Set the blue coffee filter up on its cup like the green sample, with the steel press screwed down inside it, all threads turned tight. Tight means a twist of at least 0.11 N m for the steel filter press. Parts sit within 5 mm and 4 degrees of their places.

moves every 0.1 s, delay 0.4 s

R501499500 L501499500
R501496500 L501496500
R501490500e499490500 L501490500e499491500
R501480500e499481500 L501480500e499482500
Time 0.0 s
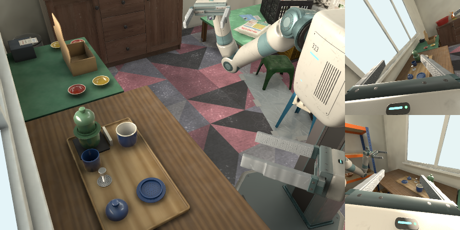C541 R527615506472507404405514529128e578689569 L540613352411507546545537581128e632686310

R502472500e499474500 L502472500e499474499
R502469500e498471502 L502469500e498470497
R502471500e499472502 L502471500e499472498
R501475500e501475499 L501475500e500476501
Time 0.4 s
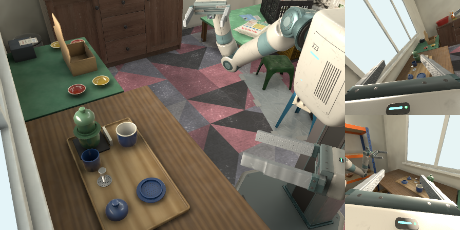C541 R527614505472507404405514529128e578688569 L539611352411507546545537581128e631685310

R501483500e503483496 L501483500e503483505
hold
hold
hold
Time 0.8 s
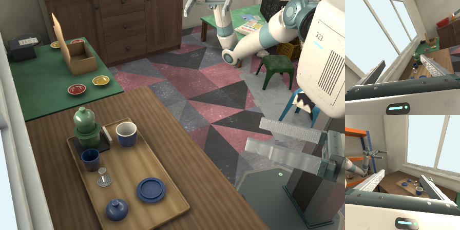C541 R528603505472507404405514529128e577679570 L540601352411507546545537581128e631675309

hold
B501497504
B505489516
B511478532
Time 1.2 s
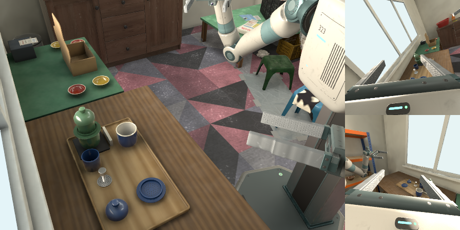C541 R528601505472507404405514529128e578674569 L540598352411507546545537581128e632671311

B516468547
B520461558
B523456565
L501499501 B524455567
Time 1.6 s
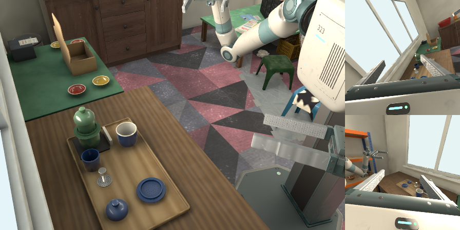C541 R525600503475507404404514526128e575674569 L542598350410507543542537583128e633671312

B522457565
B519462557
B516470546
B511480532
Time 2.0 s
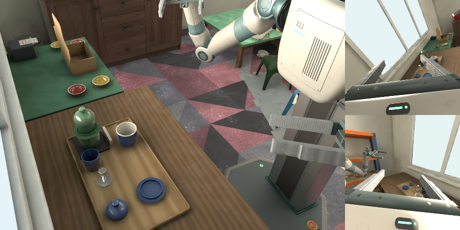C541 R503601496492507401401514508128e544674569 L547598348404507526527537589128e644671325

B505490515
hold
hold
hold
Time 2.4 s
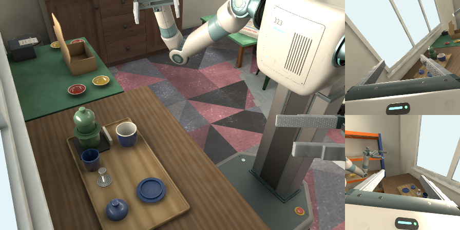C541 R485601485509507401401514492128e512674563 L552598347401507510512537592128e653671340

hold
hold
hold
hold
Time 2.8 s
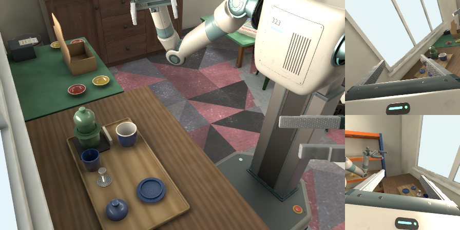C541 R485600484510507401401514491128e507674562 L554598346401507509511537592128e655671342

hold
L490513503501500497500
L478527506502500494497
L467539510503501491500
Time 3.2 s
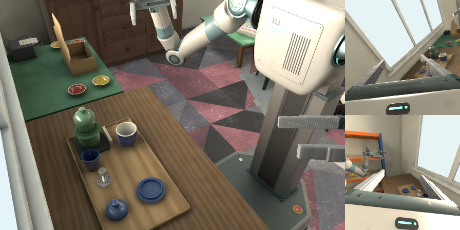C541 R484601484510507401401514491128e507674562 L553598346401507509511537592128e654671342

L463545514503501490500
L462548518503501489500
L463549521503500489497
L465549525503500489500
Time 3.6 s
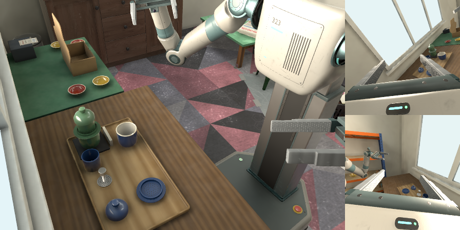C541 R484600484510507401401514491128e507674562 L549604347401511509513535593125e653672343

L466549527503500488500
L467549528503501488500e469515516
L467548528504501488497
L467548526504501488500
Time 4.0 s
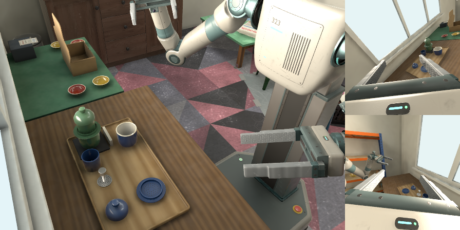C541 R484601484510507401401514491128e507674562 L535621353403523511518529594122e647676346

L466548524504500488500
L465549522503500489500
L464549522503500489497
L464549522503501489500
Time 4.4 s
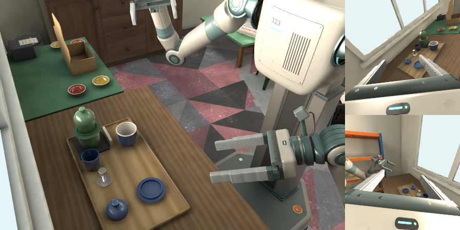C541 R484601484510507401401514491128e507674562 L523638363408536513522522595119e637681351

L464548522503501488500
L465549522503501488500
L465548522504500488497e468506522
L465548522504500489500e468506523
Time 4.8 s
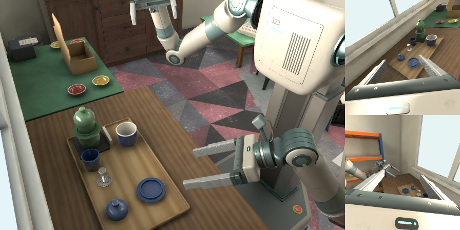C541 R484601484510507401401514491128e507674562 L510655370413548515525515596116e626686358

L466547522503500489500e469504522
L470542519503501490500e472502518
L476534515502501492500
L485521509
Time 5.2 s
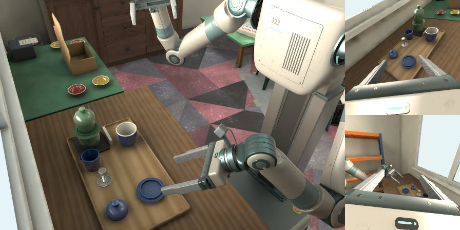C541 R484601484510507401401514491128e507674562 L497673378421559518528507596113e616688365

L494509504
hold
hold
hold
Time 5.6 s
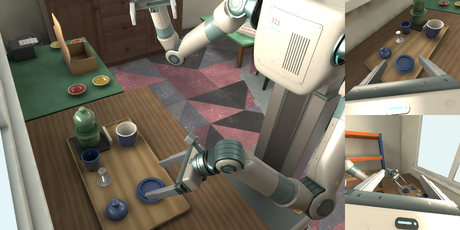C541 R484601484510507401401514491128e507674562 L486687384429567521529500596113e606689371

hold
hold
hold
L502498499
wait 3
L499510501
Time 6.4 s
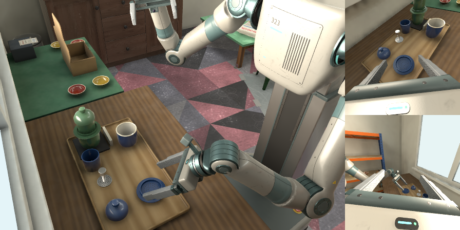C541 R484601484510507401401514491128e507674562 L485689385429567521529500596113e604689372

L496520502
L494527503
L494525503
L495521502
L496516501
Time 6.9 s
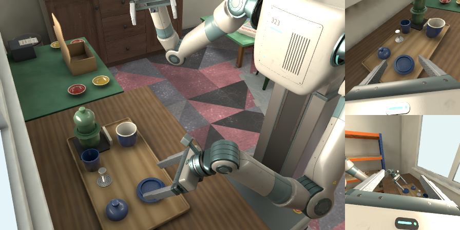C541 R484601484510507401401514491128e507674562 L485689385429567521529500596113e605689372

L498510500
hold
hold
L501499500500500500467
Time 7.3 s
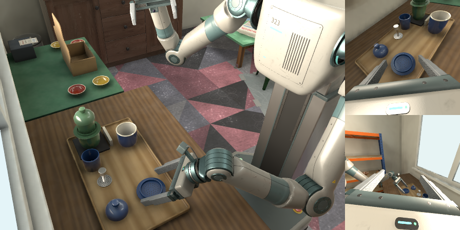C541 R484601484510507401401514491128e507674562 L483698386429567521529500596113e606691375

hold
hold
hold
hold
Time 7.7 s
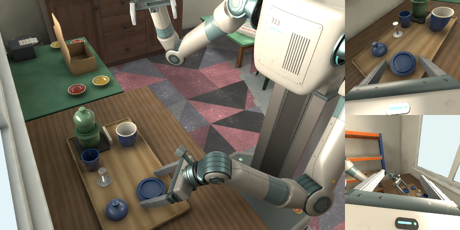C541 R484601484510507401401514491128e507674562 L482701386429567521529500596113e607691376

hold
L501481501
L499463504e482492496
L493451516500501500500e470488499
L487453531500503500500e462487506
L480465546500504500500e460489515
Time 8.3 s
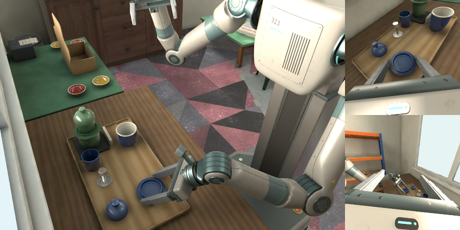C541 R484601484510507401401514491128e507674562 L482701386429567521529500596093e606691376

L476477556500505500500e460491523
L474485561500506500500e462492528
L474487561501506500500e464491530
L477489554501505501500e469491528
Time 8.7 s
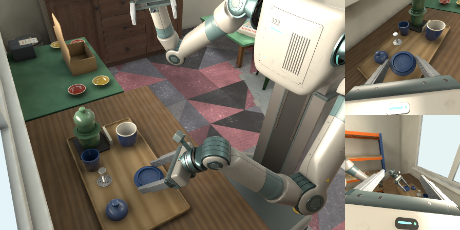C541 R484600484510507401401514491128e507674562 L479687391430568522530500595093e598688375

L481490545500504501500e474492523
L489493529500503501500
hold
hold
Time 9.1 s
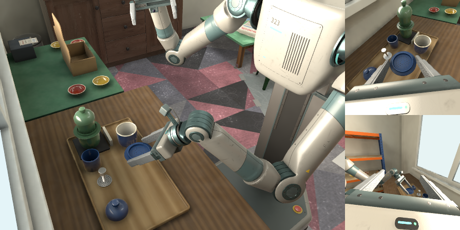C541 R484601484510507401401514491128e507674562 L470681411432568526536500593093e585685384

hold
hold
L495499512500501500500
L490500525500503500500
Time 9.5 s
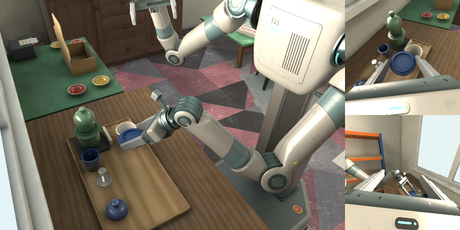C541 R484601484510507401401514491128e507674562 L465679423432568529540500592093e578683390

L485500535500504500500
L485500537500504500500e483491513
L487500532e485489505
L491501525e489491502
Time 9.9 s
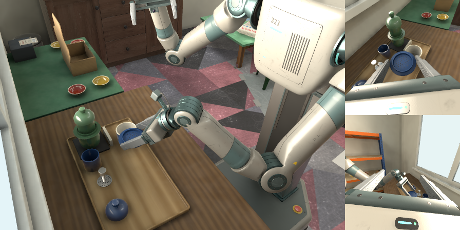C541 R484601484510507401401514491128e507674562 L464679424432567530540500592093e578683390

L494504516500501501500e494496502
L497508509
L500511504
L501511501
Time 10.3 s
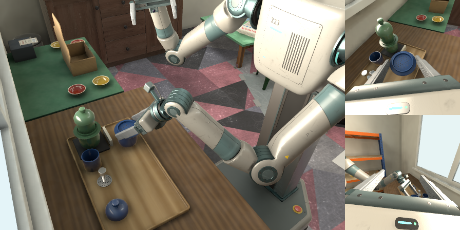C541 R484601484510507401401514491128e507674562 L459680436434568532544500590093e572680395

L502508500
hold
hold
hold
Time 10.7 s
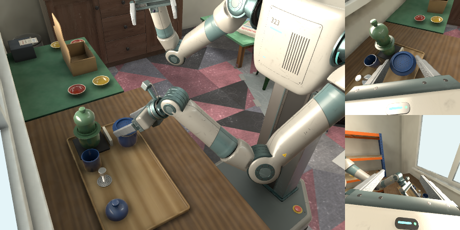C541 R484601484510507401401514491128e507674562 L457682440434568533545500589093e571679395

L501500500500500500515
hold
hold
hold
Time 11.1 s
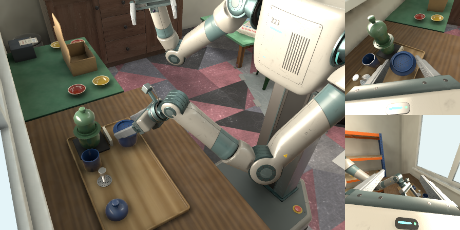C541 R484601484510507401401514491128e507674562 L457684440434567533545500589093e572680395

L505490496
L512475490
L507469478502502502493
L490475464503504505500e496489476
L472487454505506507486e495486473
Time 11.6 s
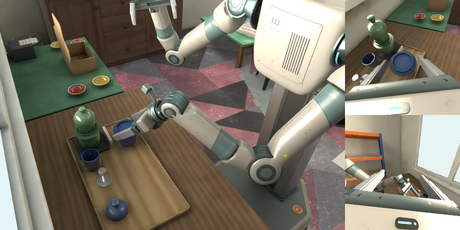C541 R484601484510507401401514491128e507674562 L457685440434568533545500589108e572680396

L462493449506507509500e492482474
L460500448506507510492e492482476
L461508450506508511500e491482480
L466518456506507510496e491486487
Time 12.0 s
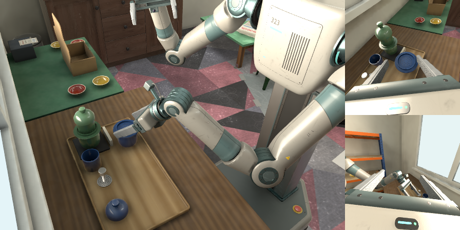C541 R484601484510507401401514491128e507674562 L458677434433566535547500589101e572678390

L473526466505506509500
L483524478504504507500
L492515489
hold
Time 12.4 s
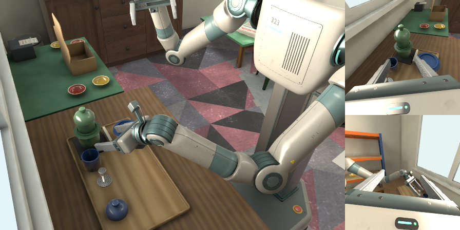C541 R484601484510507401401514491128e507674562 L444677417431556546555499584086e569672381

hold
L502500500
hold
hold
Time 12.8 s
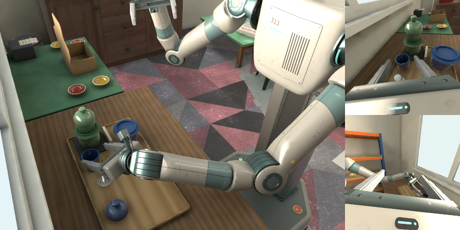C541 R484601484510507401401514491128e507674562 L436685407429547553560500580082e567670380

L496507504499505499500
L490515508499510499500
L485522513499510499500
L484525515
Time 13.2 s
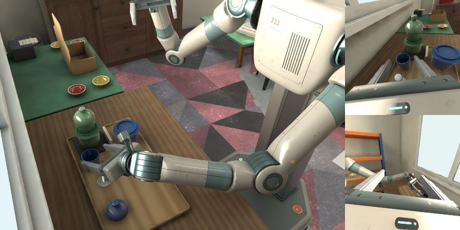C541 R484601484510507401401514491128e507674562 L436685407429547553560500580082e567670380

L487522514
L491517511
L495509505
L498504502
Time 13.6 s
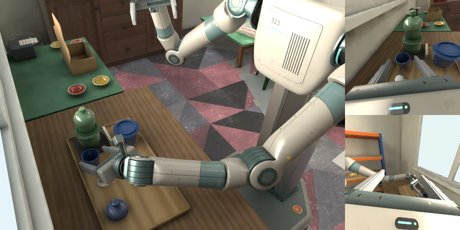C541 R484601484510507401401514491128e507674562 L433690409434548558566500575082e562665381

hold
L501499500500500500464
hold
hold
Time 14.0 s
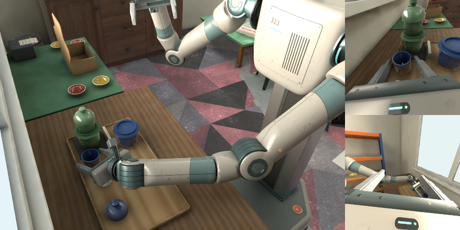C541 R484601484510507401401514491128e507674562 L429697413435548559568500574082e557661386

hold
hold
hold
L502484500
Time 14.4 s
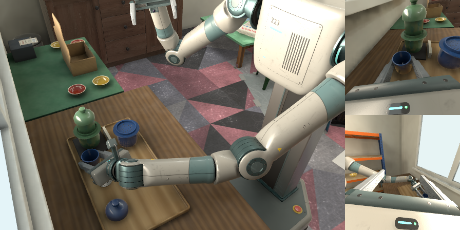C541 R484601484510507401401514491128e507674562 L428697413435548559568500574059e556661386

L502469500
L504454502
L508448506500500500500e502498492
L516450514500499500500
L524458523500498500500
L532471531500497500500
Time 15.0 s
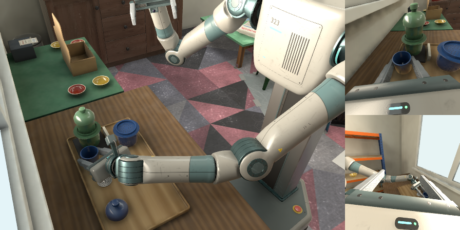C541 R484601484510507401401514491128e507674562 L428691413435548559567500574059e557661385

L536481536501497501500
L534489533501497501500e522527511
L528495527
L518497517501499500500
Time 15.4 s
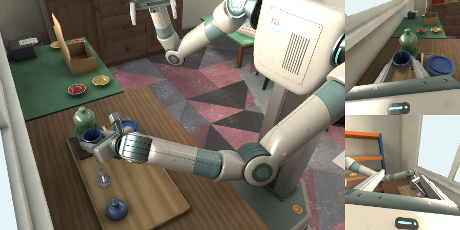C541 R484601484510507401401514491128e507674562 L434676419434549557566500575059e560663382

hold
hold
hold
hold
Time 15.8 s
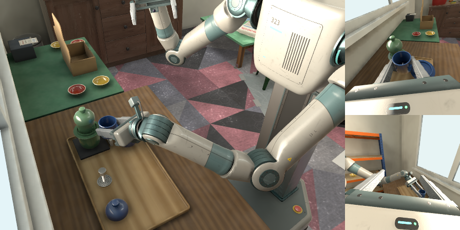C541 R484600484510507401401514491128e507674562 L444672429432548555563500578059e568672384

R492500486505501500495 L512499511500498500500
R481502471511502499488 L522500521500497500500
R471503457516504498500 L528501527500496501500
R466504451518505498493 L526501524
R464505449519505498500e453446500 L519504518
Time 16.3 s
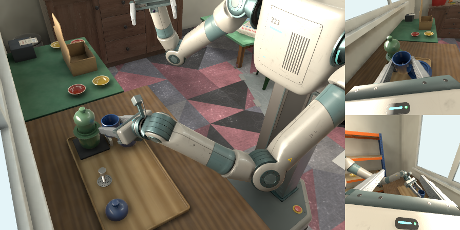C541 R484601484510507401401514491128e507674562 L446672431432548555563500578059e569674385

R463505448520505498494e451444490 L512508511500500500500
R463505449519506498500e452445479 L507512506
R464504450519506499492e454448467 L504513502
R466509451520506499500e459457457 L503510500
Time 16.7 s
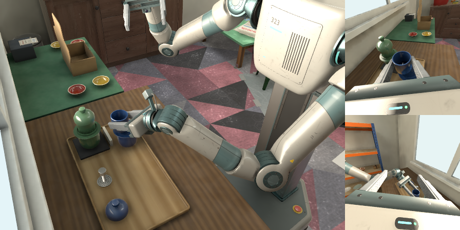C541 R476602471507522403402517496109e496662564 L453673438430548552560500580059e575680389

R469516451520506499493
R475528453521506498500
R481539456521506498494
R487548460521505498500
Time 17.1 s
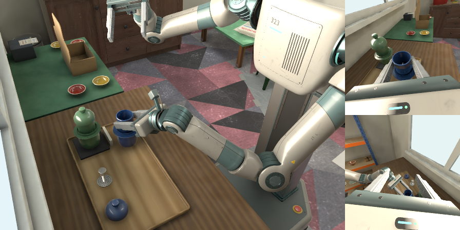C541 R463604454504544410402519506095e480643558 L456677441430548552560500580059e578683391

R492553463520505498493
R494555465520505498500
R495555466520505499493
R495554466520505499500
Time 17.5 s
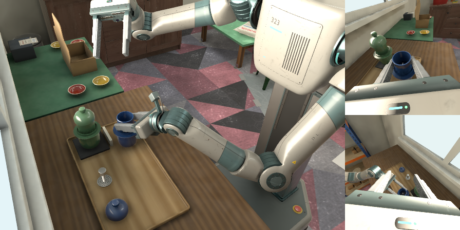C541 R453613437500565424403519516082e469633541 L456678441430548552560500580059e578683391

R495554466520505499494e495492456
R495554466520505498500
R494553467519504498493
R495553467519504498500e502493446
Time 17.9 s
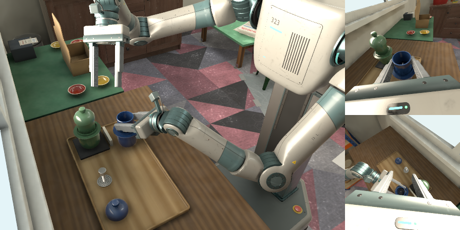C541 R450632425498581442405517526068e466632526 L456678441430548552560500580059e578683391

R495553467520504499493e504489445
R495552468520505499500e507488440
R494550468519505499496
R495545471517504499500
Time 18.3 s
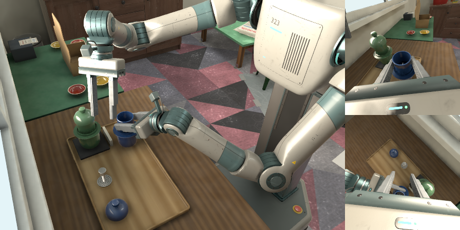C541 R447651413498593463407512535055e465630510 L456678441430548552560500580059e578683391

R497537476514504499500
R499523484509502500500
hold
R501503498
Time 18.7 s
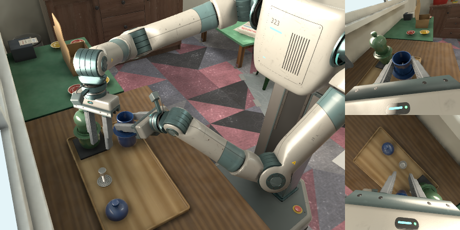C541 R445670402500599487409505541044e467627489 L456678441430548552560500580059e578683391

hold
hold
hold
hold
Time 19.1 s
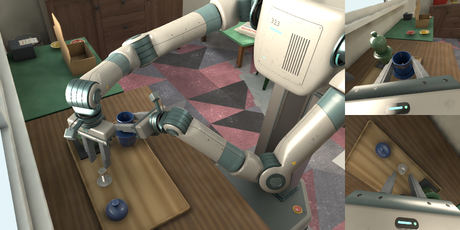C541 R444680395500600500410500544044e472625475 L456678441430548552560500580059e578683391

R502498499
hold
hold
hold
R502508501
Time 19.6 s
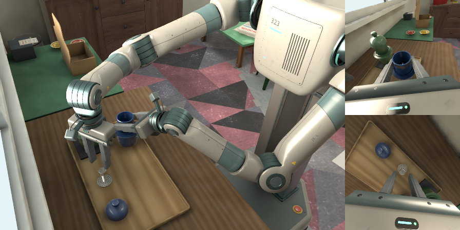C541 R444681395500600500410500544044e472625475 L456678441430548552560500580059e578683391

R502518501
R502524501
R501522501
R501517500
R501514500
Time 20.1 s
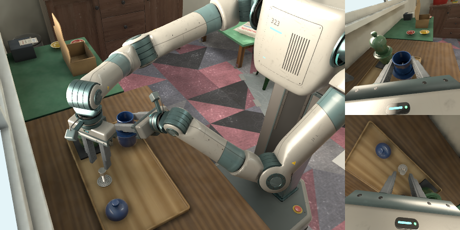C541 R444681395500600500410500544044e472626475 L456678441430548552560500580059e578683391

hold
hold
hold
R501499500500500500465
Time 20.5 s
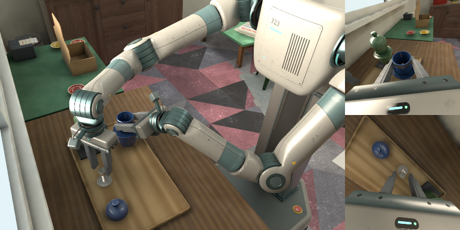C541 R444689395500600500410500544044e473629475 L456678441430548552560500580059e578683391

hold
hold
hold
hold
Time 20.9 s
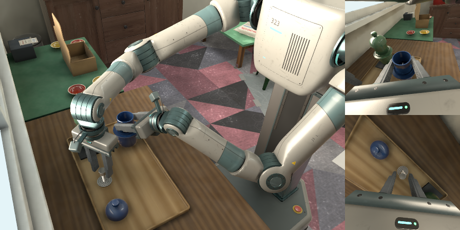C541 R444691395500600500410500544044e474630475 L456678441430548552560500580059e578683391

R502499501
hold
hold
R501499500
R501499500
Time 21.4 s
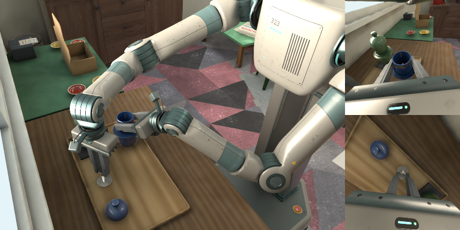C541 R444691395500600500410500544023e474630475 L456678441430548552560500580059e578683391

R501496500
R501482500
R501464500
R501448500
R502439502
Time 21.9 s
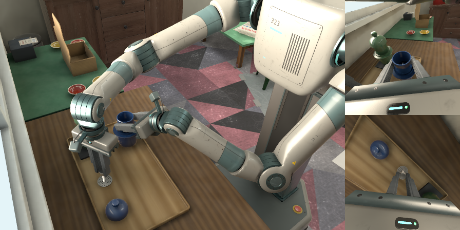C541 R444691395500600500410500544023e474630475 L456678441430548552560500580059e578683391

R504437508500497500500e489462504
R507440517500493500500e484455517
R511453530500487500500e480455534
R514466541500482499500e480461546
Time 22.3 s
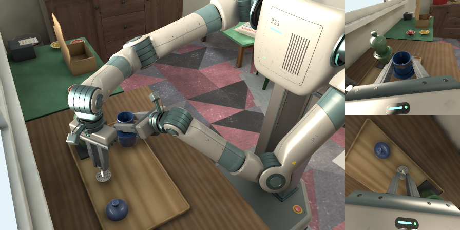C541 R444682395500600500410500544023e472626475 L456678441430548552560500580059e578683391

R517479548501479499500e484476551
R518486550501478499500e487481552 Le498499502
R519491551501477499500e490485553
R518493551501477499500e492489551
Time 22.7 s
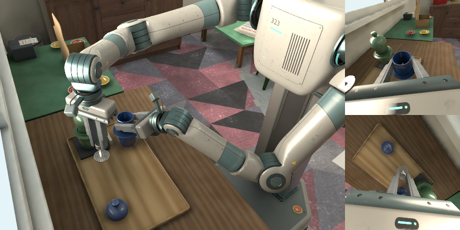C541 R446662400499600500407499538023e467612481 L456678441430548552560500580059e578683391

R518496551501477499500e495495550 Le498500500
R518498550501478499500
R517498544501480499500
R515500537501484499500
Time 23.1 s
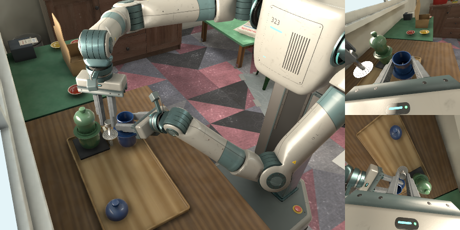C541 R451656416499600500401499513023e461603500 L456678441430548552560500580059e579683391

R510500523500490499500
R505499511500495499500
hold
hold
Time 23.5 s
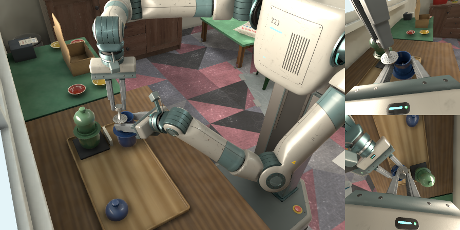C541 R457655434499600500401499487023e460602517 L456678441430548552560500580059e578683391

hold
R501507499
R501515499
R501523499
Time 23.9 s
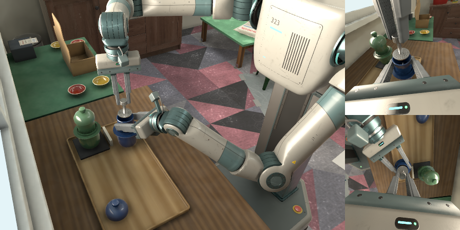C541 R459655440500600500403500478023e460602523 L456678441430548552560500580059e578683391

R501525499
R501522500
R501518500
R502511500
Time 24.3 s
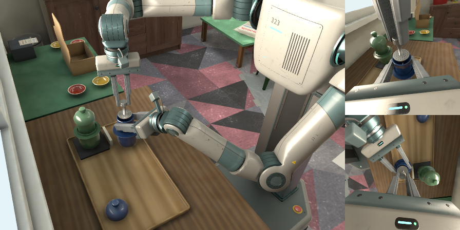C541 R459657439500600500403500478023e460603523 L456678441430548552560500580059e578683391

hold
hold
hold
R501503500
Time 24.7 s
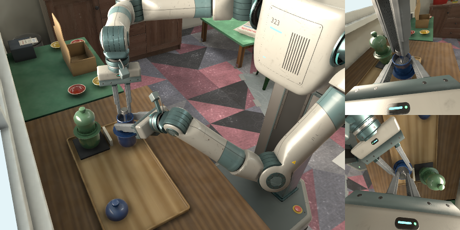C541 R459665439500600500403500478023e461608524 L456678441430548552560500580059e578683391

R501507500500503500500
R501507500500521500500
R501503500500541500500
R501500500500555501500
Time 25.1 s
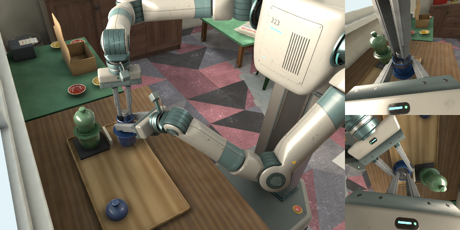C541 R459667439500600500403500478023e461608524 L456678441430548552560500580059e578683391

R501500500500561501500
R501500500500562500500
R501500500501563500500e500502497
R501500500501563500500
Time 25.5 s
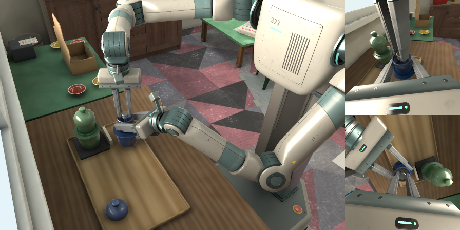C541 R459669439501600500400501507023e461610524 L456678441430548552560500580059e578683391

R501500500501563500500
R501500500501562501500
R501500500501562501500
R501500500501563500500
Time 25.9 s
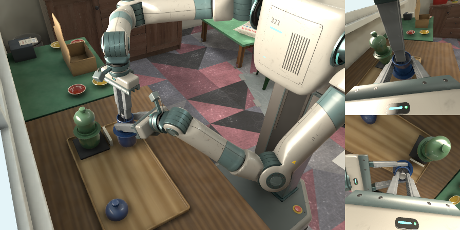C541 R459669439501600500432501573023e461611524 L456678441430548552560500580059e578683391

R501500500501563500500
R501500500501563500500
R501500500501563500500
R501500500501563500500e500502497
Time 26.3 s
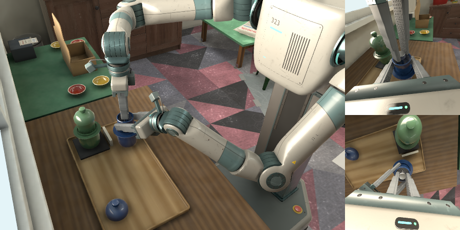C541 R459669439500600499500501600023e461612524 L456678441430548552560500580059e578683391

R501500500501559500500
R501500500501541500500
R501500501501522500500
hold
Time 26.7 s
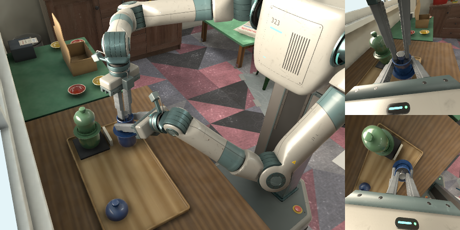C541 R459669439500600499569500573023e461615523 L456678441430548552560500580059e578683391

hold
hold
R501500500500477500510
R501500500500454500500
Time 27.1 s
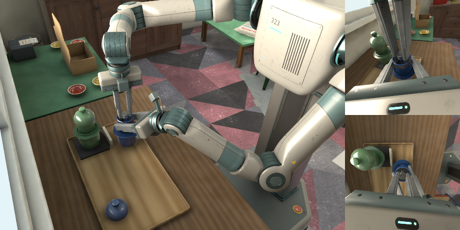C541 R459669439500600500594500534023e461615523 L456678441430548552560500580059e578683391

R501499500500437500500
R501498500500432500500
R501498500500431500500
R501498500500431500500
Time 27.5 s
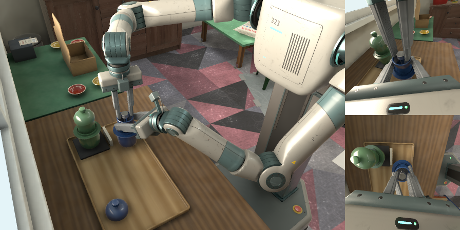C541 R459669439500600500589500546033e461615523 L456678441430548552560500580059e578683391

R502498500500432500500
R502498500500432500500
R502499500500432500500
R501499499500432500500e499493499
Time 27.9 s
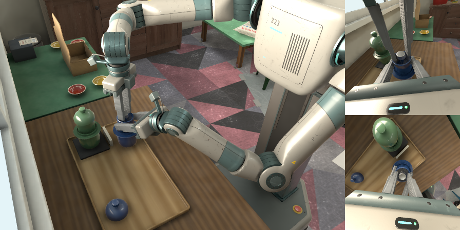C541 R458669439500600500528500596033e461614524 L456678441430548552560500580059e578683391

R501499499500432501500
R501498500500432501500
R501499500500431500500
R501499500500431500500
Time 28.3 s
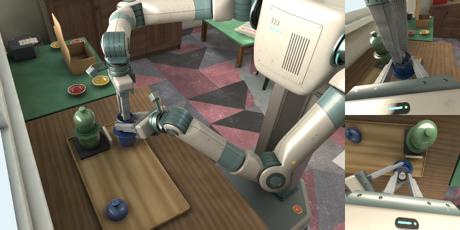C541 R459669439500600500449500586033e461612524 L456678441430548552560500580059e578683391

R501499500500432500500
R502499500500432500500
R502499500500432500500
R501499500500432500500
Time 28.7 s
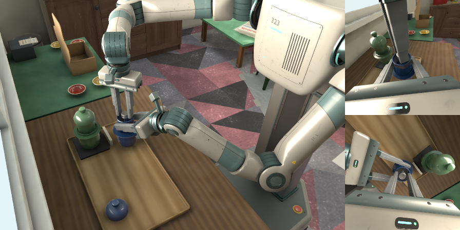C541 R459669439500600500402500521033e461610524 L456678441430548552560500580059e578683391

R501499500500432500500
R501499499500432500500
R501499499500431500500e499494497
R501499500500431500500
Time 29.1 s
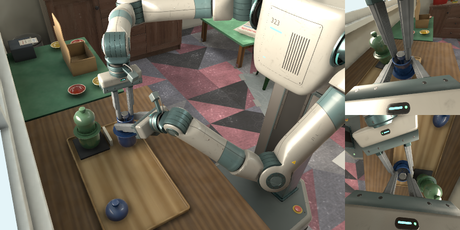C541 R459669439500600500418500443033e461609524 L456678441430548552560500580059e578683391

R501499500500431500500
R501498500500432500500
R502499500500432500500
R502499500500432500500
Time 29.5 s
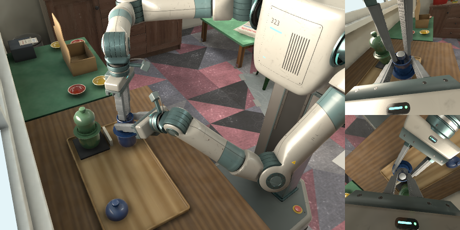C541 R459669439500600500486500401033e461608524 L456678441430548552560500580059e578684391

R502499500500432500500
R501499500500435501500
R501499500500454501500
hold
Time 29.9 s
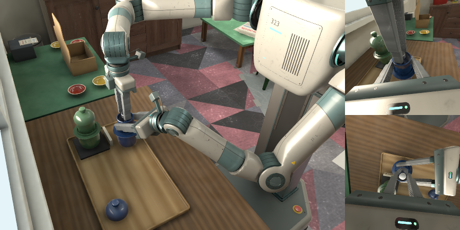C541 R459669439500600500563500422033e460607524 L456678441430548552560500580059e578684391

hold
R501499500500499500476
hold
hold
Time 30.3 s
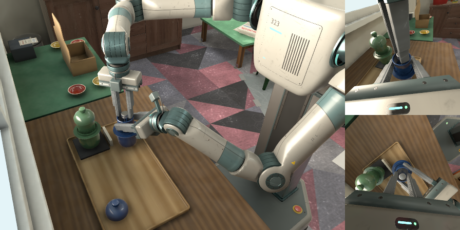C541 R459669439500600500598500479033e460607524 L456678441430548552560500580059e578684391

hold
hold
hold
hold
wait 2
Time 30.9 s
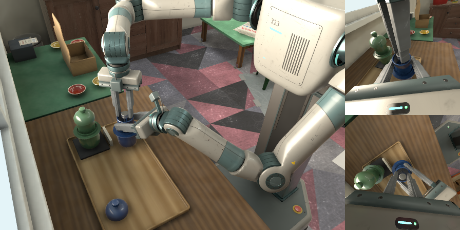C541 R459669439500600500598500482033e460607524 L456678441430548552560500580059e578684391

hold
R501498499500522500500e500499499
R501498499500545500500
R501499500500562500500
R501499500500567500500
R501499500500568500500
R501499500500568500500e500501497
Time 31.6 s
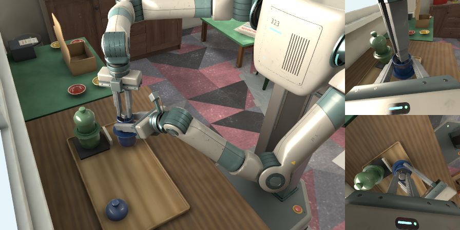C541 R459669439500600500597500476023e460607524 L456678441430548552560500580059e578684391

R501499500501568500500
R501499500500569500500
R501499500500569500500
R501499500500569500500
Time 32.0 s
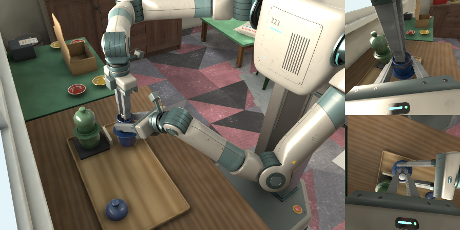C541 R459669439500600500554500416023e461608524 L456678441430548552560500580059e578683391

R501498500500568500500
R501498500500568500500
R501499501500568500500
R501499501500568500500e500501498
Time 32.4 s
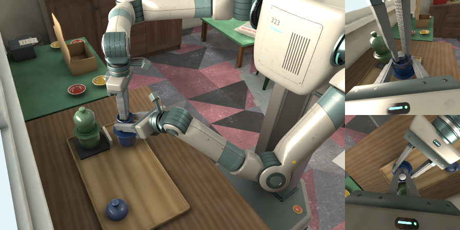C541 R459669439500600500474500403023e461608524 L456678441430548552560500580059e578683391

R501499501500568500500
R501499500500569500500
R501499500500569500500
R501499500500568500500
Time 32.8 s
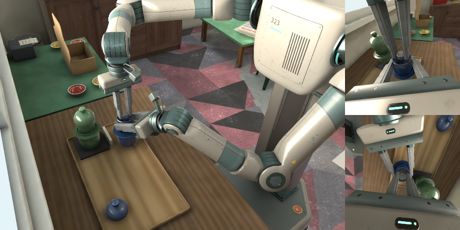C541 R459669439500600500412500453023e461610524 L456678441430548552560500580059e578683391

R502499500500568500500
R502498500500568500500
R502498500500568500500
R502498500500568500500e500502498
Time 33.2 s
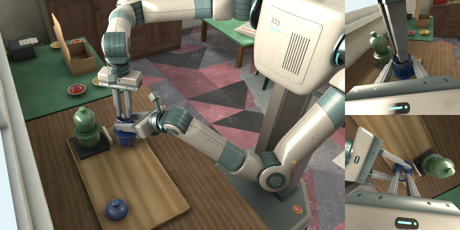C541 R459669439500600500406500533023e461610524 L456678441430548552560500580059e578683391

R502498500500569500500
R502498500500569500500
R502498500500568500500
R502498500500568500500
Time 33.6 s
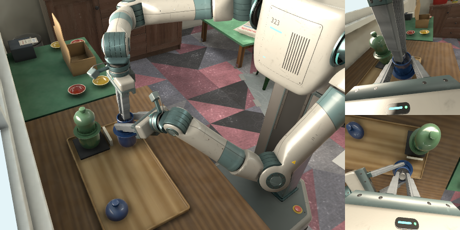C541 R458669439500600500459500591023e461612524 L456678441430548552560500580059e578683391

R502498500500568500500
R501498499500565500500
R501498499500546500500
R501498500500524500500
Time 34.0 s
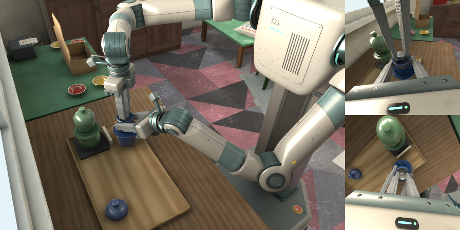C541 R459669439500600500539500592023e461613523 L456678441430548552560500580059e578683391

R501498500
hold
hold
hold
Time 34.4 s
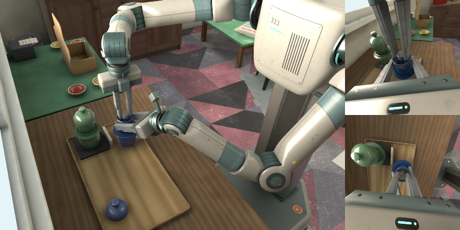C541 R459669439500600500591500541023e462616523 L456678441430548552560500580059e578683391

hold
hold
R501497500
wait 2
R502497500500477500510e499495499
R502497500500454500500
R502497500500438500500
R501499500500434500500
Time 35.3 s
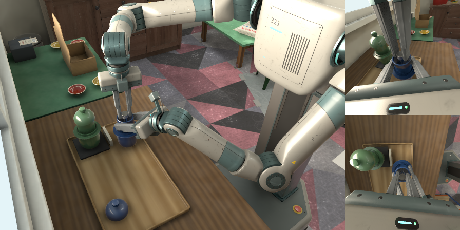C541 R459669439500600500594500534023e462616523 L456678441430548552560500580059e578683391

R501500500500432500500
R501500500500432500500
R502499500500432500500
R502499500500432500500
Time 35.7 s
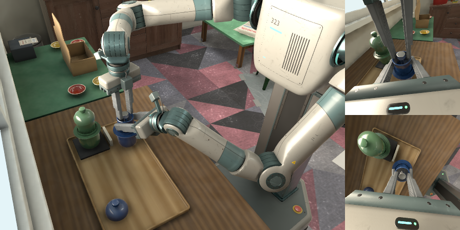C541 R459669439500600500564500577033e461614523 L456678441430548552560500580059e578684391

R502499499500432500500e499493500
R501499499499432500500
R501498500499432500500
R501499500500432500500
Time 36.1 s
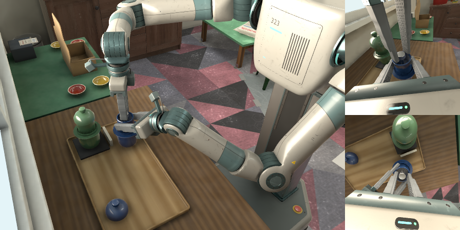C541 R459669440500600500488500599033e461613523 L456678441430548552560500580059e578684391

R501499500500431500500
R501499499500431500500
R501499500500432500500
R502498500500432500500
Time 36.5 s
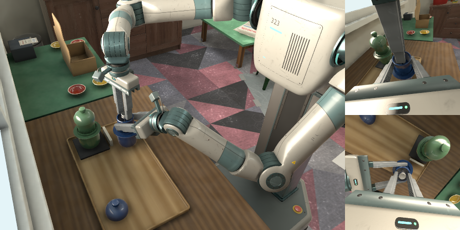C541 R459669439500600500419500559033e461611524 L456678441430548552560500580059e578684391

R502498500500432500500
R501498500500432500500
R501499500500432500500e500496500
R501499500500432500500
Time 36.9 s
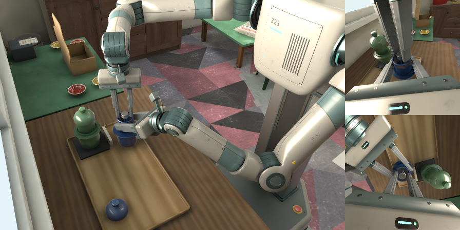C541 R459669439500600500402500481033e461610524 L456678441430548552560500580059e578684391

R502499500500432500500
R502500500500432500500
R501499500500432500500
R501499500500432500500
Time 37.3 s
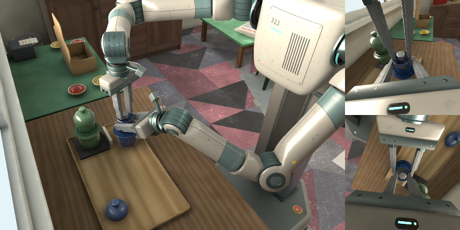C541 R459669439500600500447500415033e461609524 L456678441430548552560500580059e578683391

R501499500500432500500
R501499500500432500500
R501499500500431500500
R501498499500435500500
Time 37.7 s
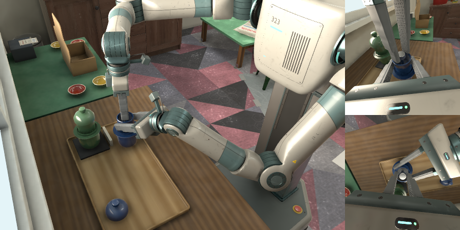C541 R459669439500600500526500403033e461608524 L456678441430548552560500580059e579683391

R501498499500454500500e499495498
hold
R501499500
R502499500500499501476
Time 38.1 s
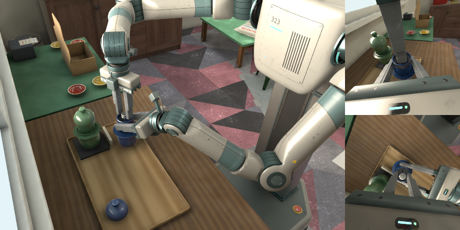C541 R459669440500600500588500453033e461607524 L456678441430548552560500580059e579683391

hold
R502499500500500500500
R501499500
hold
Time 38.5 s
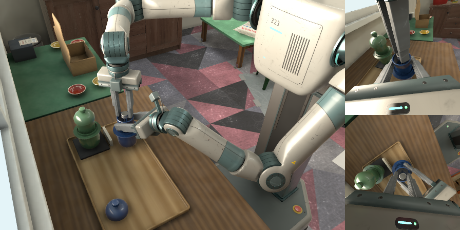C541 R458669439500600500598500481033e460606524 L456678441430548552560500580059e578684391

hold
hold
hold
hold
R501500500
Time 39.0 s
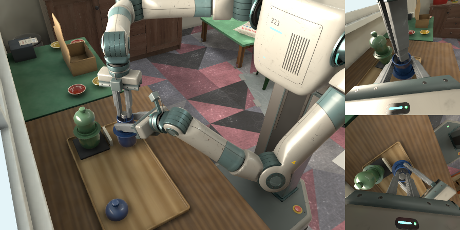C541 R459669439500600500598500481023e460606524 L456678441430548552560500580059e578684391

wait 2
R501500500500523500500
R501500500500546500500
R501500500500562500500
R501500500500567500500
R501500500500568500500
R501500500500568500500
R501500500500568500500
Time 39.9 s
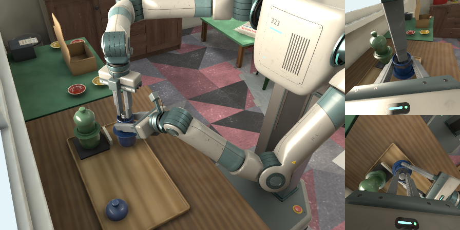C541 R459669439500600500587500451023e460606524 L456678441430548552560500580059e578684391

R501500500500569500500e500501499
R501500500500569500500
R501500500501568500500
R501500501501568500500
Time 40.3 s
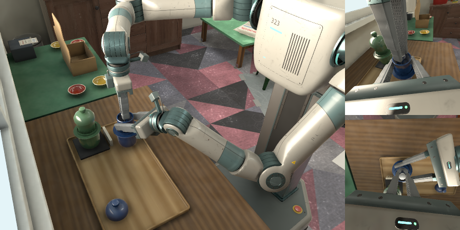C541 R459669439500600500525500403023e461608524 L456678441430548552560500580059e578683391

R501500501500568500500
R501500501500568500500
R501500501500568500500
R501500501501568500500
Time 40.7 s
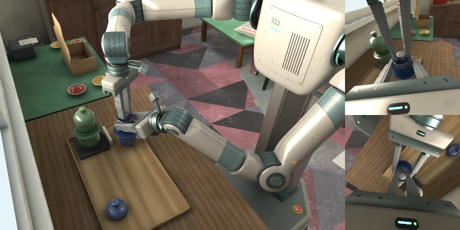C541 R459669439500600500446500416023e461608524 L456678441430548552560500580059e578683391

R501500500501569500500
R501500500501569500500
R501500501500568500500e500501497
R502500501500568500500
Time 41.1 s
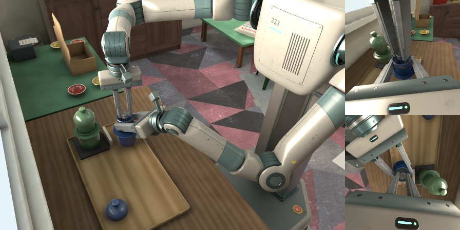C541 R459669439500600499402500482023e461610524 L456678441430548552560500580059e578683391

R502500501500568500500
R502500500500568500500
R502500500500568500500
R502500500500568500500
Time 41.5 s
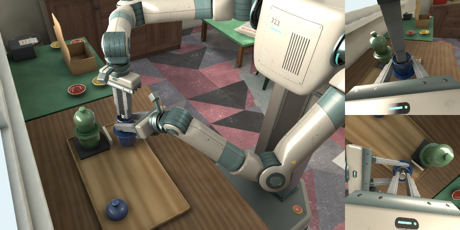C541 R459669439500600500420500560023e461611524 L456678441430548552560500580059e578683391

R502500500500568500500
R502500500500568500500
R501500500500568500500
R501500500500569500500e500503498
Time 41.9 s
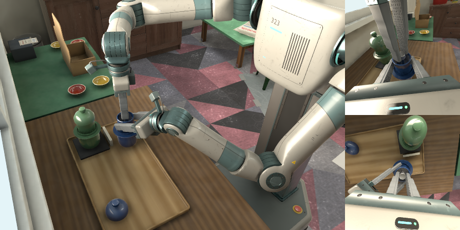C541 R459669439500600500489500599023e461612524 L456678441430548552560500580059e578683391

R501500500500565500500
R501500500500546500500
hold
hold
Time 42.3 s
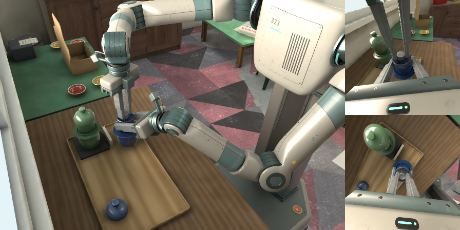C541 R459669439500600500565500576023e461614523 L456678441430548552560500580059e578683391

hold
hold
R501500500500479500510
R501500500500457500500
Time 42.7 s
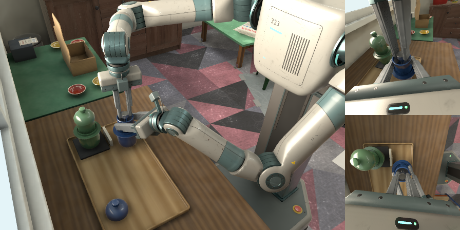C541 R459669439500600500594500535023e461615523 L456678441430548552560500580059e578684391

R501499500500441500500
R502498499500436500500
R502498499500436500500
R502499499500436500500
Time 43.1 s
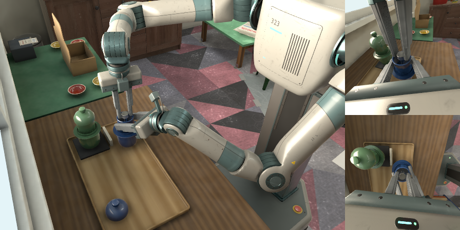C541 R459669440500600500589500545033e461615523 L456678441430548552560500580059e578684391

R501499499500436500500
R501499500499436500500
R501499500499436500500e500495502
R501499500500436500500
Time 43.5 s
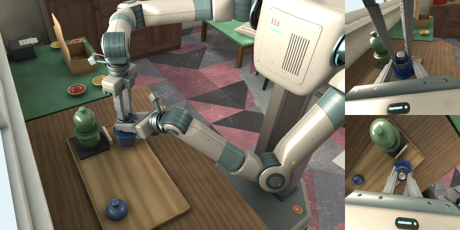C541 R459669440500600500534500594033e461614523 L456678441430548552560500580059e578684391

R501498500500436501500
R502499499500436500500
R502499499500436500500
R501499500500436500500
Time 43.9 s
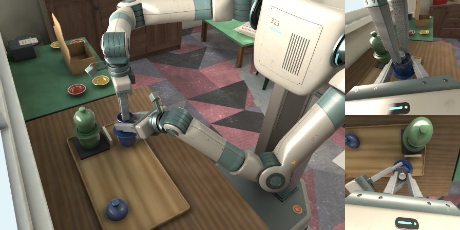C541 R459669440500600500459500591033e461613524 L456678441430548552560500580059e578684391

R501499500500436500500
R501499500500436500500
R502499500500436500500
R501499500500436500500
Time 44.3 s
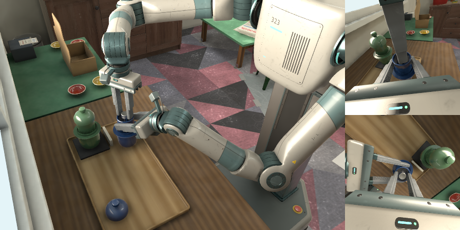C541 R459669439500600500407500537033e461611524 L456678441430548552560500580059e579683391

R501499500500436500500
R501499500500436500500e499494499
R501498500500436500500
R501498500500436500500
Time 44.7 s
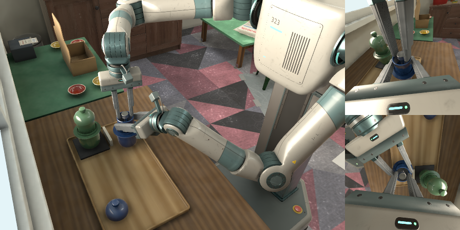C541 R459669439500600500408500461033e461610524 L456678441430548552560500580059e579683391

R502499500500436500500
R501499500500436500500
R501499500500436500500
R501499500500439500500
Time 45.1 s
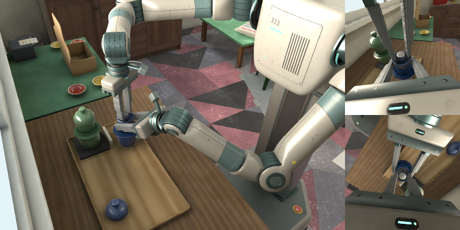C541 R459669439500600500461500408033e461608524 L456678441430548552560500580059e578683391

R501499499500457500500
hold
hold
R502499500500498500476
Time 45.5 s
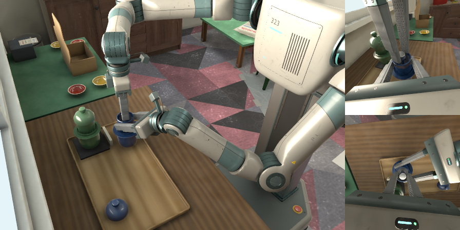C541 R459669440500600500536500407033e461608524 L456678441430548552560500580059e578684391

hold
hold
hold
hold
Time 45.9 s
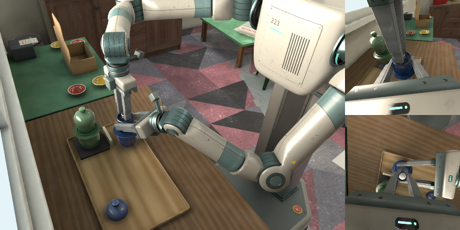C541 R459669439500600500561500420033e461607524 L456678441430548552560500580059e578684391

hold
R501499500501522500500
R501499500501545500500
R501499500501561500500e500501499
R501499500500565500500
R501499500500566500500
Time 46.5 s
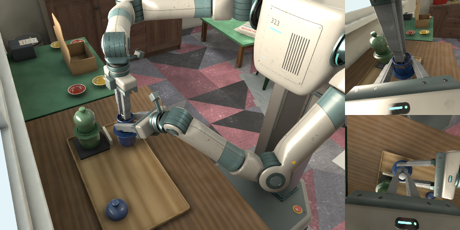C541 R459669439500600500560499420023e461607524 L456678441430548552560500580059e578684391

R502499500501566500500
R502499500501566500500
R502499500500566500500
R502499500500566500500
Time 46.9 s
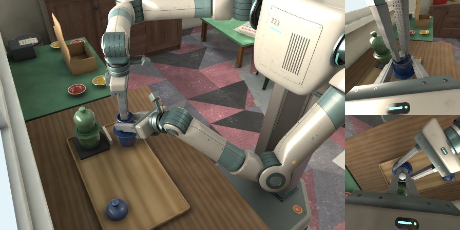C541 R459669439500600500495500400023e461608524 L456678441430548552560500580059e578683391

R501499500500566500500e500501498
R501499500500566500500
R501499500500566500500
R501499500500567500500
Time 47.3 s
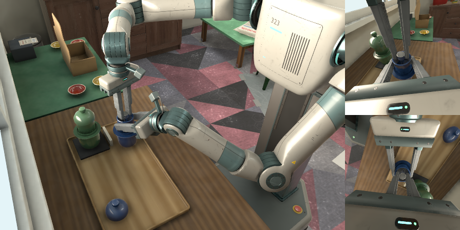C541 R459669439500600500425500434023e461609524 L456678441430548552560500580059e578683391

R501499500500567500500
R501499500500567500500
R501499500500566500500
R501499500500566500500
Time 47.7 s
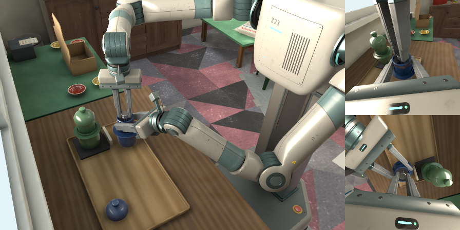C541 R459669439500600500400500507023e461610524 L456678441430548552560500580059e578683391

R501499500500566500500e500502498
R501499500500566500500
R501499500500566500500
R501499500500566500500
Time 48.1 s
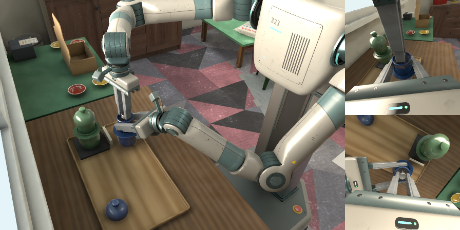C541 R459669439500600500436500577023e461612524 L456678441430548552560500580059e578683391

R501499500500567500500
R501499500500567500500
R501499500500563500500
R501499500500544500500
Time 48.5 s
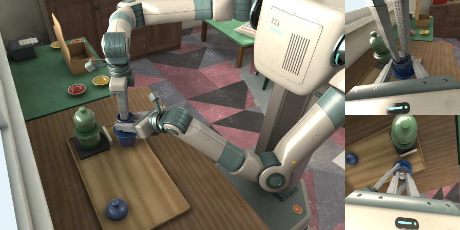C541 R459669439500600500509500600023e461612523 L456678441430548552560500580059e578683391

R501499500500524500500
hold
hold
hold
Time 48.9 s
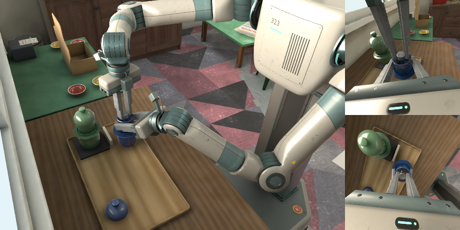C541 R459669439500600500576500565024e461615523 L456678441430548553560500580059e578683391

R502499500500501500511 L501500500500499500518
hold
hold
hold
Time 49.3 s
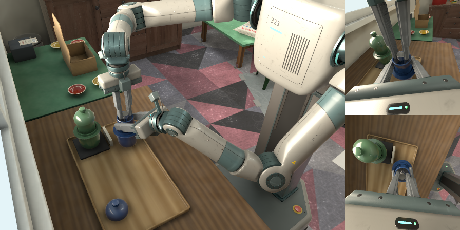C541 R459669439500600500583500556023e461615523 L456678441430548553560500580059e578683391

R501496500500500501500 L503496498
R501484502498500502500 L512490490
R500472506496500504505 L523483480500500500497
R499472513491500507500 L531479466499499499500
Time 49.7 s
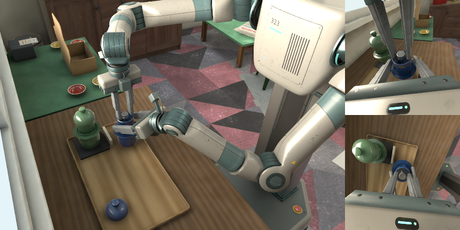C541 R459669439501600500584500555034e461615523 L456679441430548553560500580077e578684391

R498482519487500510508 L533481456499498498496
R497495524484500511500 L528487447498497497500e517495465
R496502525482500512505 L522494441498497496495e516493465
R496505525482500512500 L517498438497496495500
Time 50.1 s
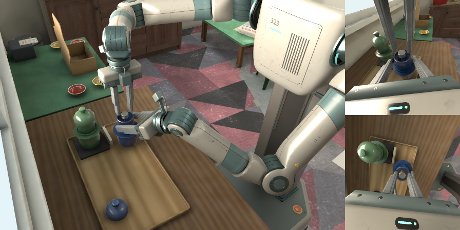C541 R458664441497600497584504555039e461613525 L460675437430548552559500580074e580684389

R497505525482500513504 L514501436497496495495
R497505525482500513500 L508503435497495495500
R497504525482500513504 L501507435497495495495
R497504525482499512500 L491510437497495495500
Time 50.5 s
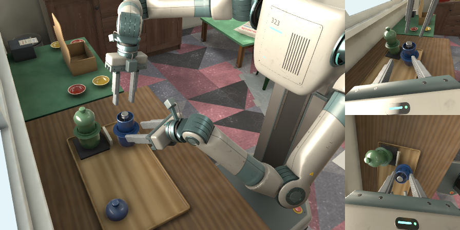C541 R457662449484596478582526552049e465613544 L470671419430552548557500582065e587683377

R498504525483499512503 L483513439497496496495e492482482
R499503523485499511500 L478515440497495496500
R500502518488500509500 L477516443497495496497
R501500511492500506500 L479514449497495496500
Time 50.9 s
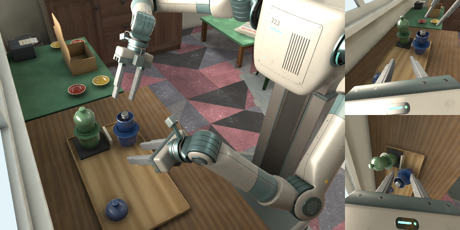C541 R455664457470585458576549543057e474615567 L472673396431558543552499586055e591679365

R501500505 L483512458497496496500
L490508474
L496503487
hold
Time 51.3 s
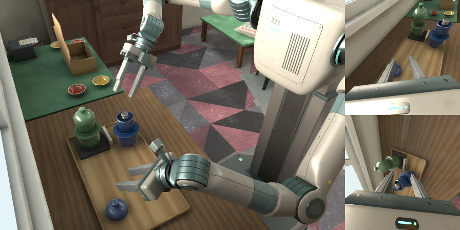C541 R454665465460573444569564534060e487611586 L464679376432563537547499588047e588672359

L501498499
hold
L500501500
L498509502
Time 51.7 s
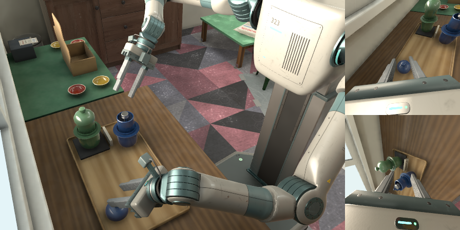C541 R454666466459571442568566533060e489610589 L460681367433566534545499589047e584667356

L495518503
L494523504
L494522504
L495518503e496505510
L497515502e496505509
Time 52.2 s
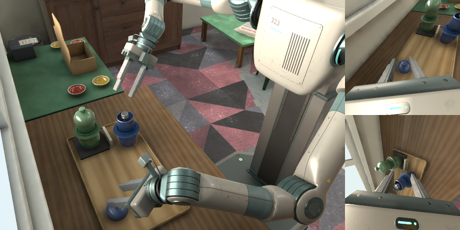C541 R454666466459571442568566533060e489610589 L460682367433566534545500589047e584667356

L499509501
hold
hold
L501499500500500500460
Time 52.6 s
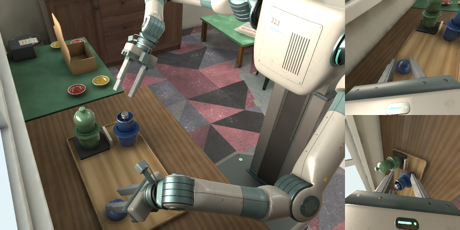C541 R454666466459571442568566533060e489610589 L457690369433566534545500589047e583669359

hold
hold
hold
hold
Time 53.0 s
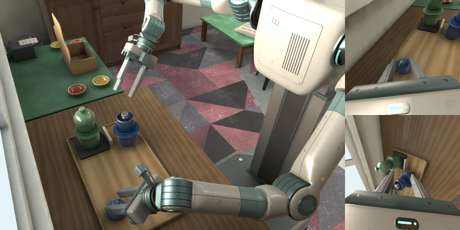C541 R454666466459571442568566533060e489610589 L457693369433566534545500589047e583670361

hold
L501481500
L501463500
L501444499
L502438501
L502435506e483476491
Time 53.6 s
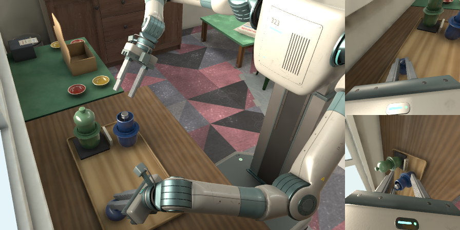C541 R454666466459571442568566533060e489610589 L457693369433566534545500589020e583670361

L502438514500501500500e481478496
L502451532500503501500
L502466548500504500500
L502480560500505500500
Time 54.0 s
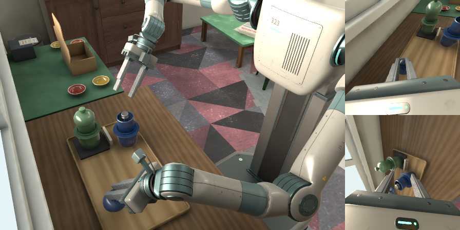C541 R454666466459571442568566533060e489610589 L456677369433566534545500589020e580665357

L502487565500505500500
L502491567501505501500e484507526
L502492567501505501500e483507529
L502492567501505500500e482505530
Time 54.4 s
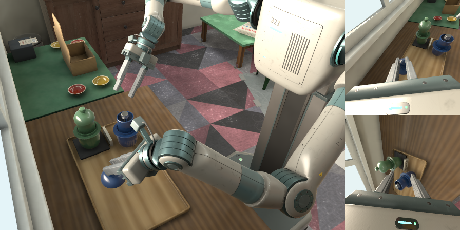C541 R454666466459571442568566533060e489610589 L457660378433566535547500588020e574659357

L502491565500505500500e481502529
L502492558500504500500
L503493548500504500500
L503495530
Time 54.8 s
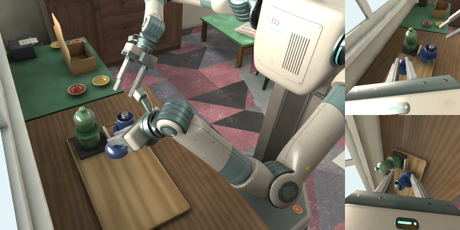C541 R454666466459571442568566533060e489610589 L457656401435566539552500586020e569661365

hold
hold
hold
hold
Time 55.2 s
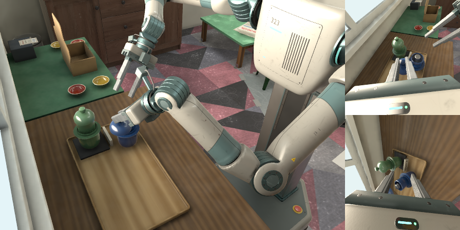C541 R454666466459571442568566533060e489610589 L457654422438566542556500583020e563662374

L501499515500501500500
L502500530500502500500
L502501538500503501500
L502501534
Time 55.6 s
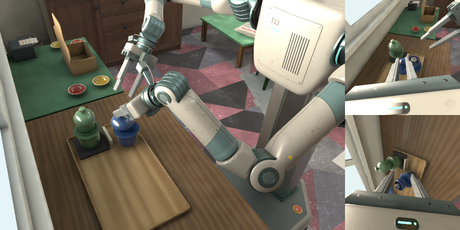C541 R454666466459571442568566533060e489610589 L457653425438566543557500582020e562661375

L502504525
L502507517500501500500
L502511508
L502513504e504508507
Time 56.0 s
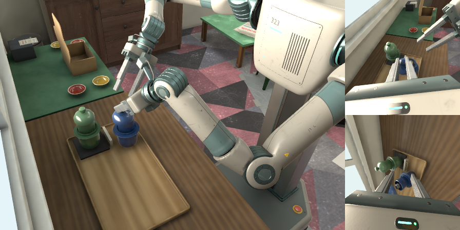C541 R454666466459571442568566533060e489610589 L457654433439566544559500581020e560662379

L502514501
L501513500
L501509500
hold
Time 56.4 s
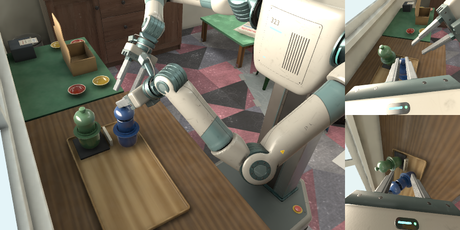C541 R454666466459571442568566533060e489610589 L457656440439566545560500580020e560663382

hold
hold
L501500499500500500518
hold
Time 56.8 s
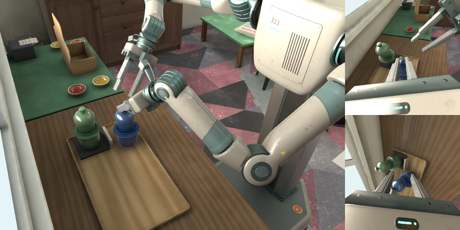C541 R454666466459571442568566533060e489610589 L457661441440566545560500580020e562666384

hold
hold
L508492496500500500504
L518481488
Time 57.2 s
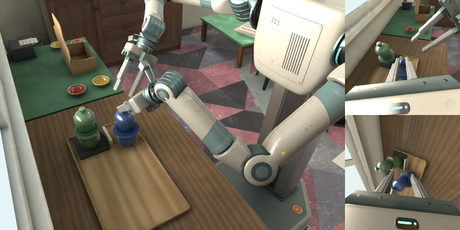C541 R454666466459571442568566533060e489610589 L457662441440566545560500580034e562666384

L529468479500500500506
L537461473
L538459472500500500504e505491476
L535463475
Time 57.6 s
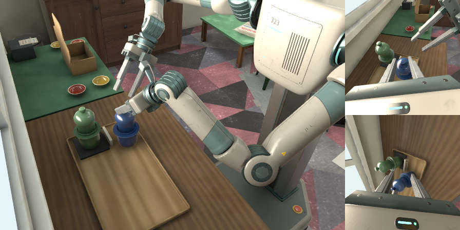C541 R454666466459571442568566533060e489610589 L458661440440566545560500580042e562666383

L526472482
L515484490
hold
hold
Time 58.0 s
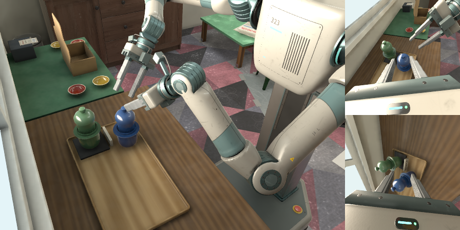C541 R454666466459571442568566533060e489610589 L470648431439565545559500580052e564664375

hold
hold
hold
hold
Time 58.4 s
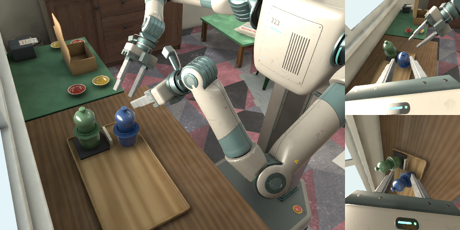C541 R454666466459571442568566533060e489610589 L474643428439566545560500580052e565662371

hold
hold
hold
hold
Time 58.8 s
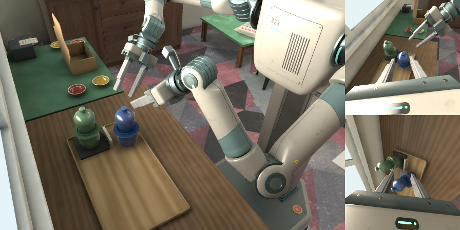C541 R454666466459571442568566533060e489610589 L474643428440566545560500580052e565662371

hold
hold
hold
hold
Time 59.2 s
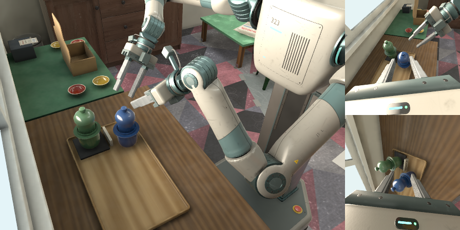C541 R454666466459571442568566533060e489610589 L474643428440566545560500580052e565662371

done
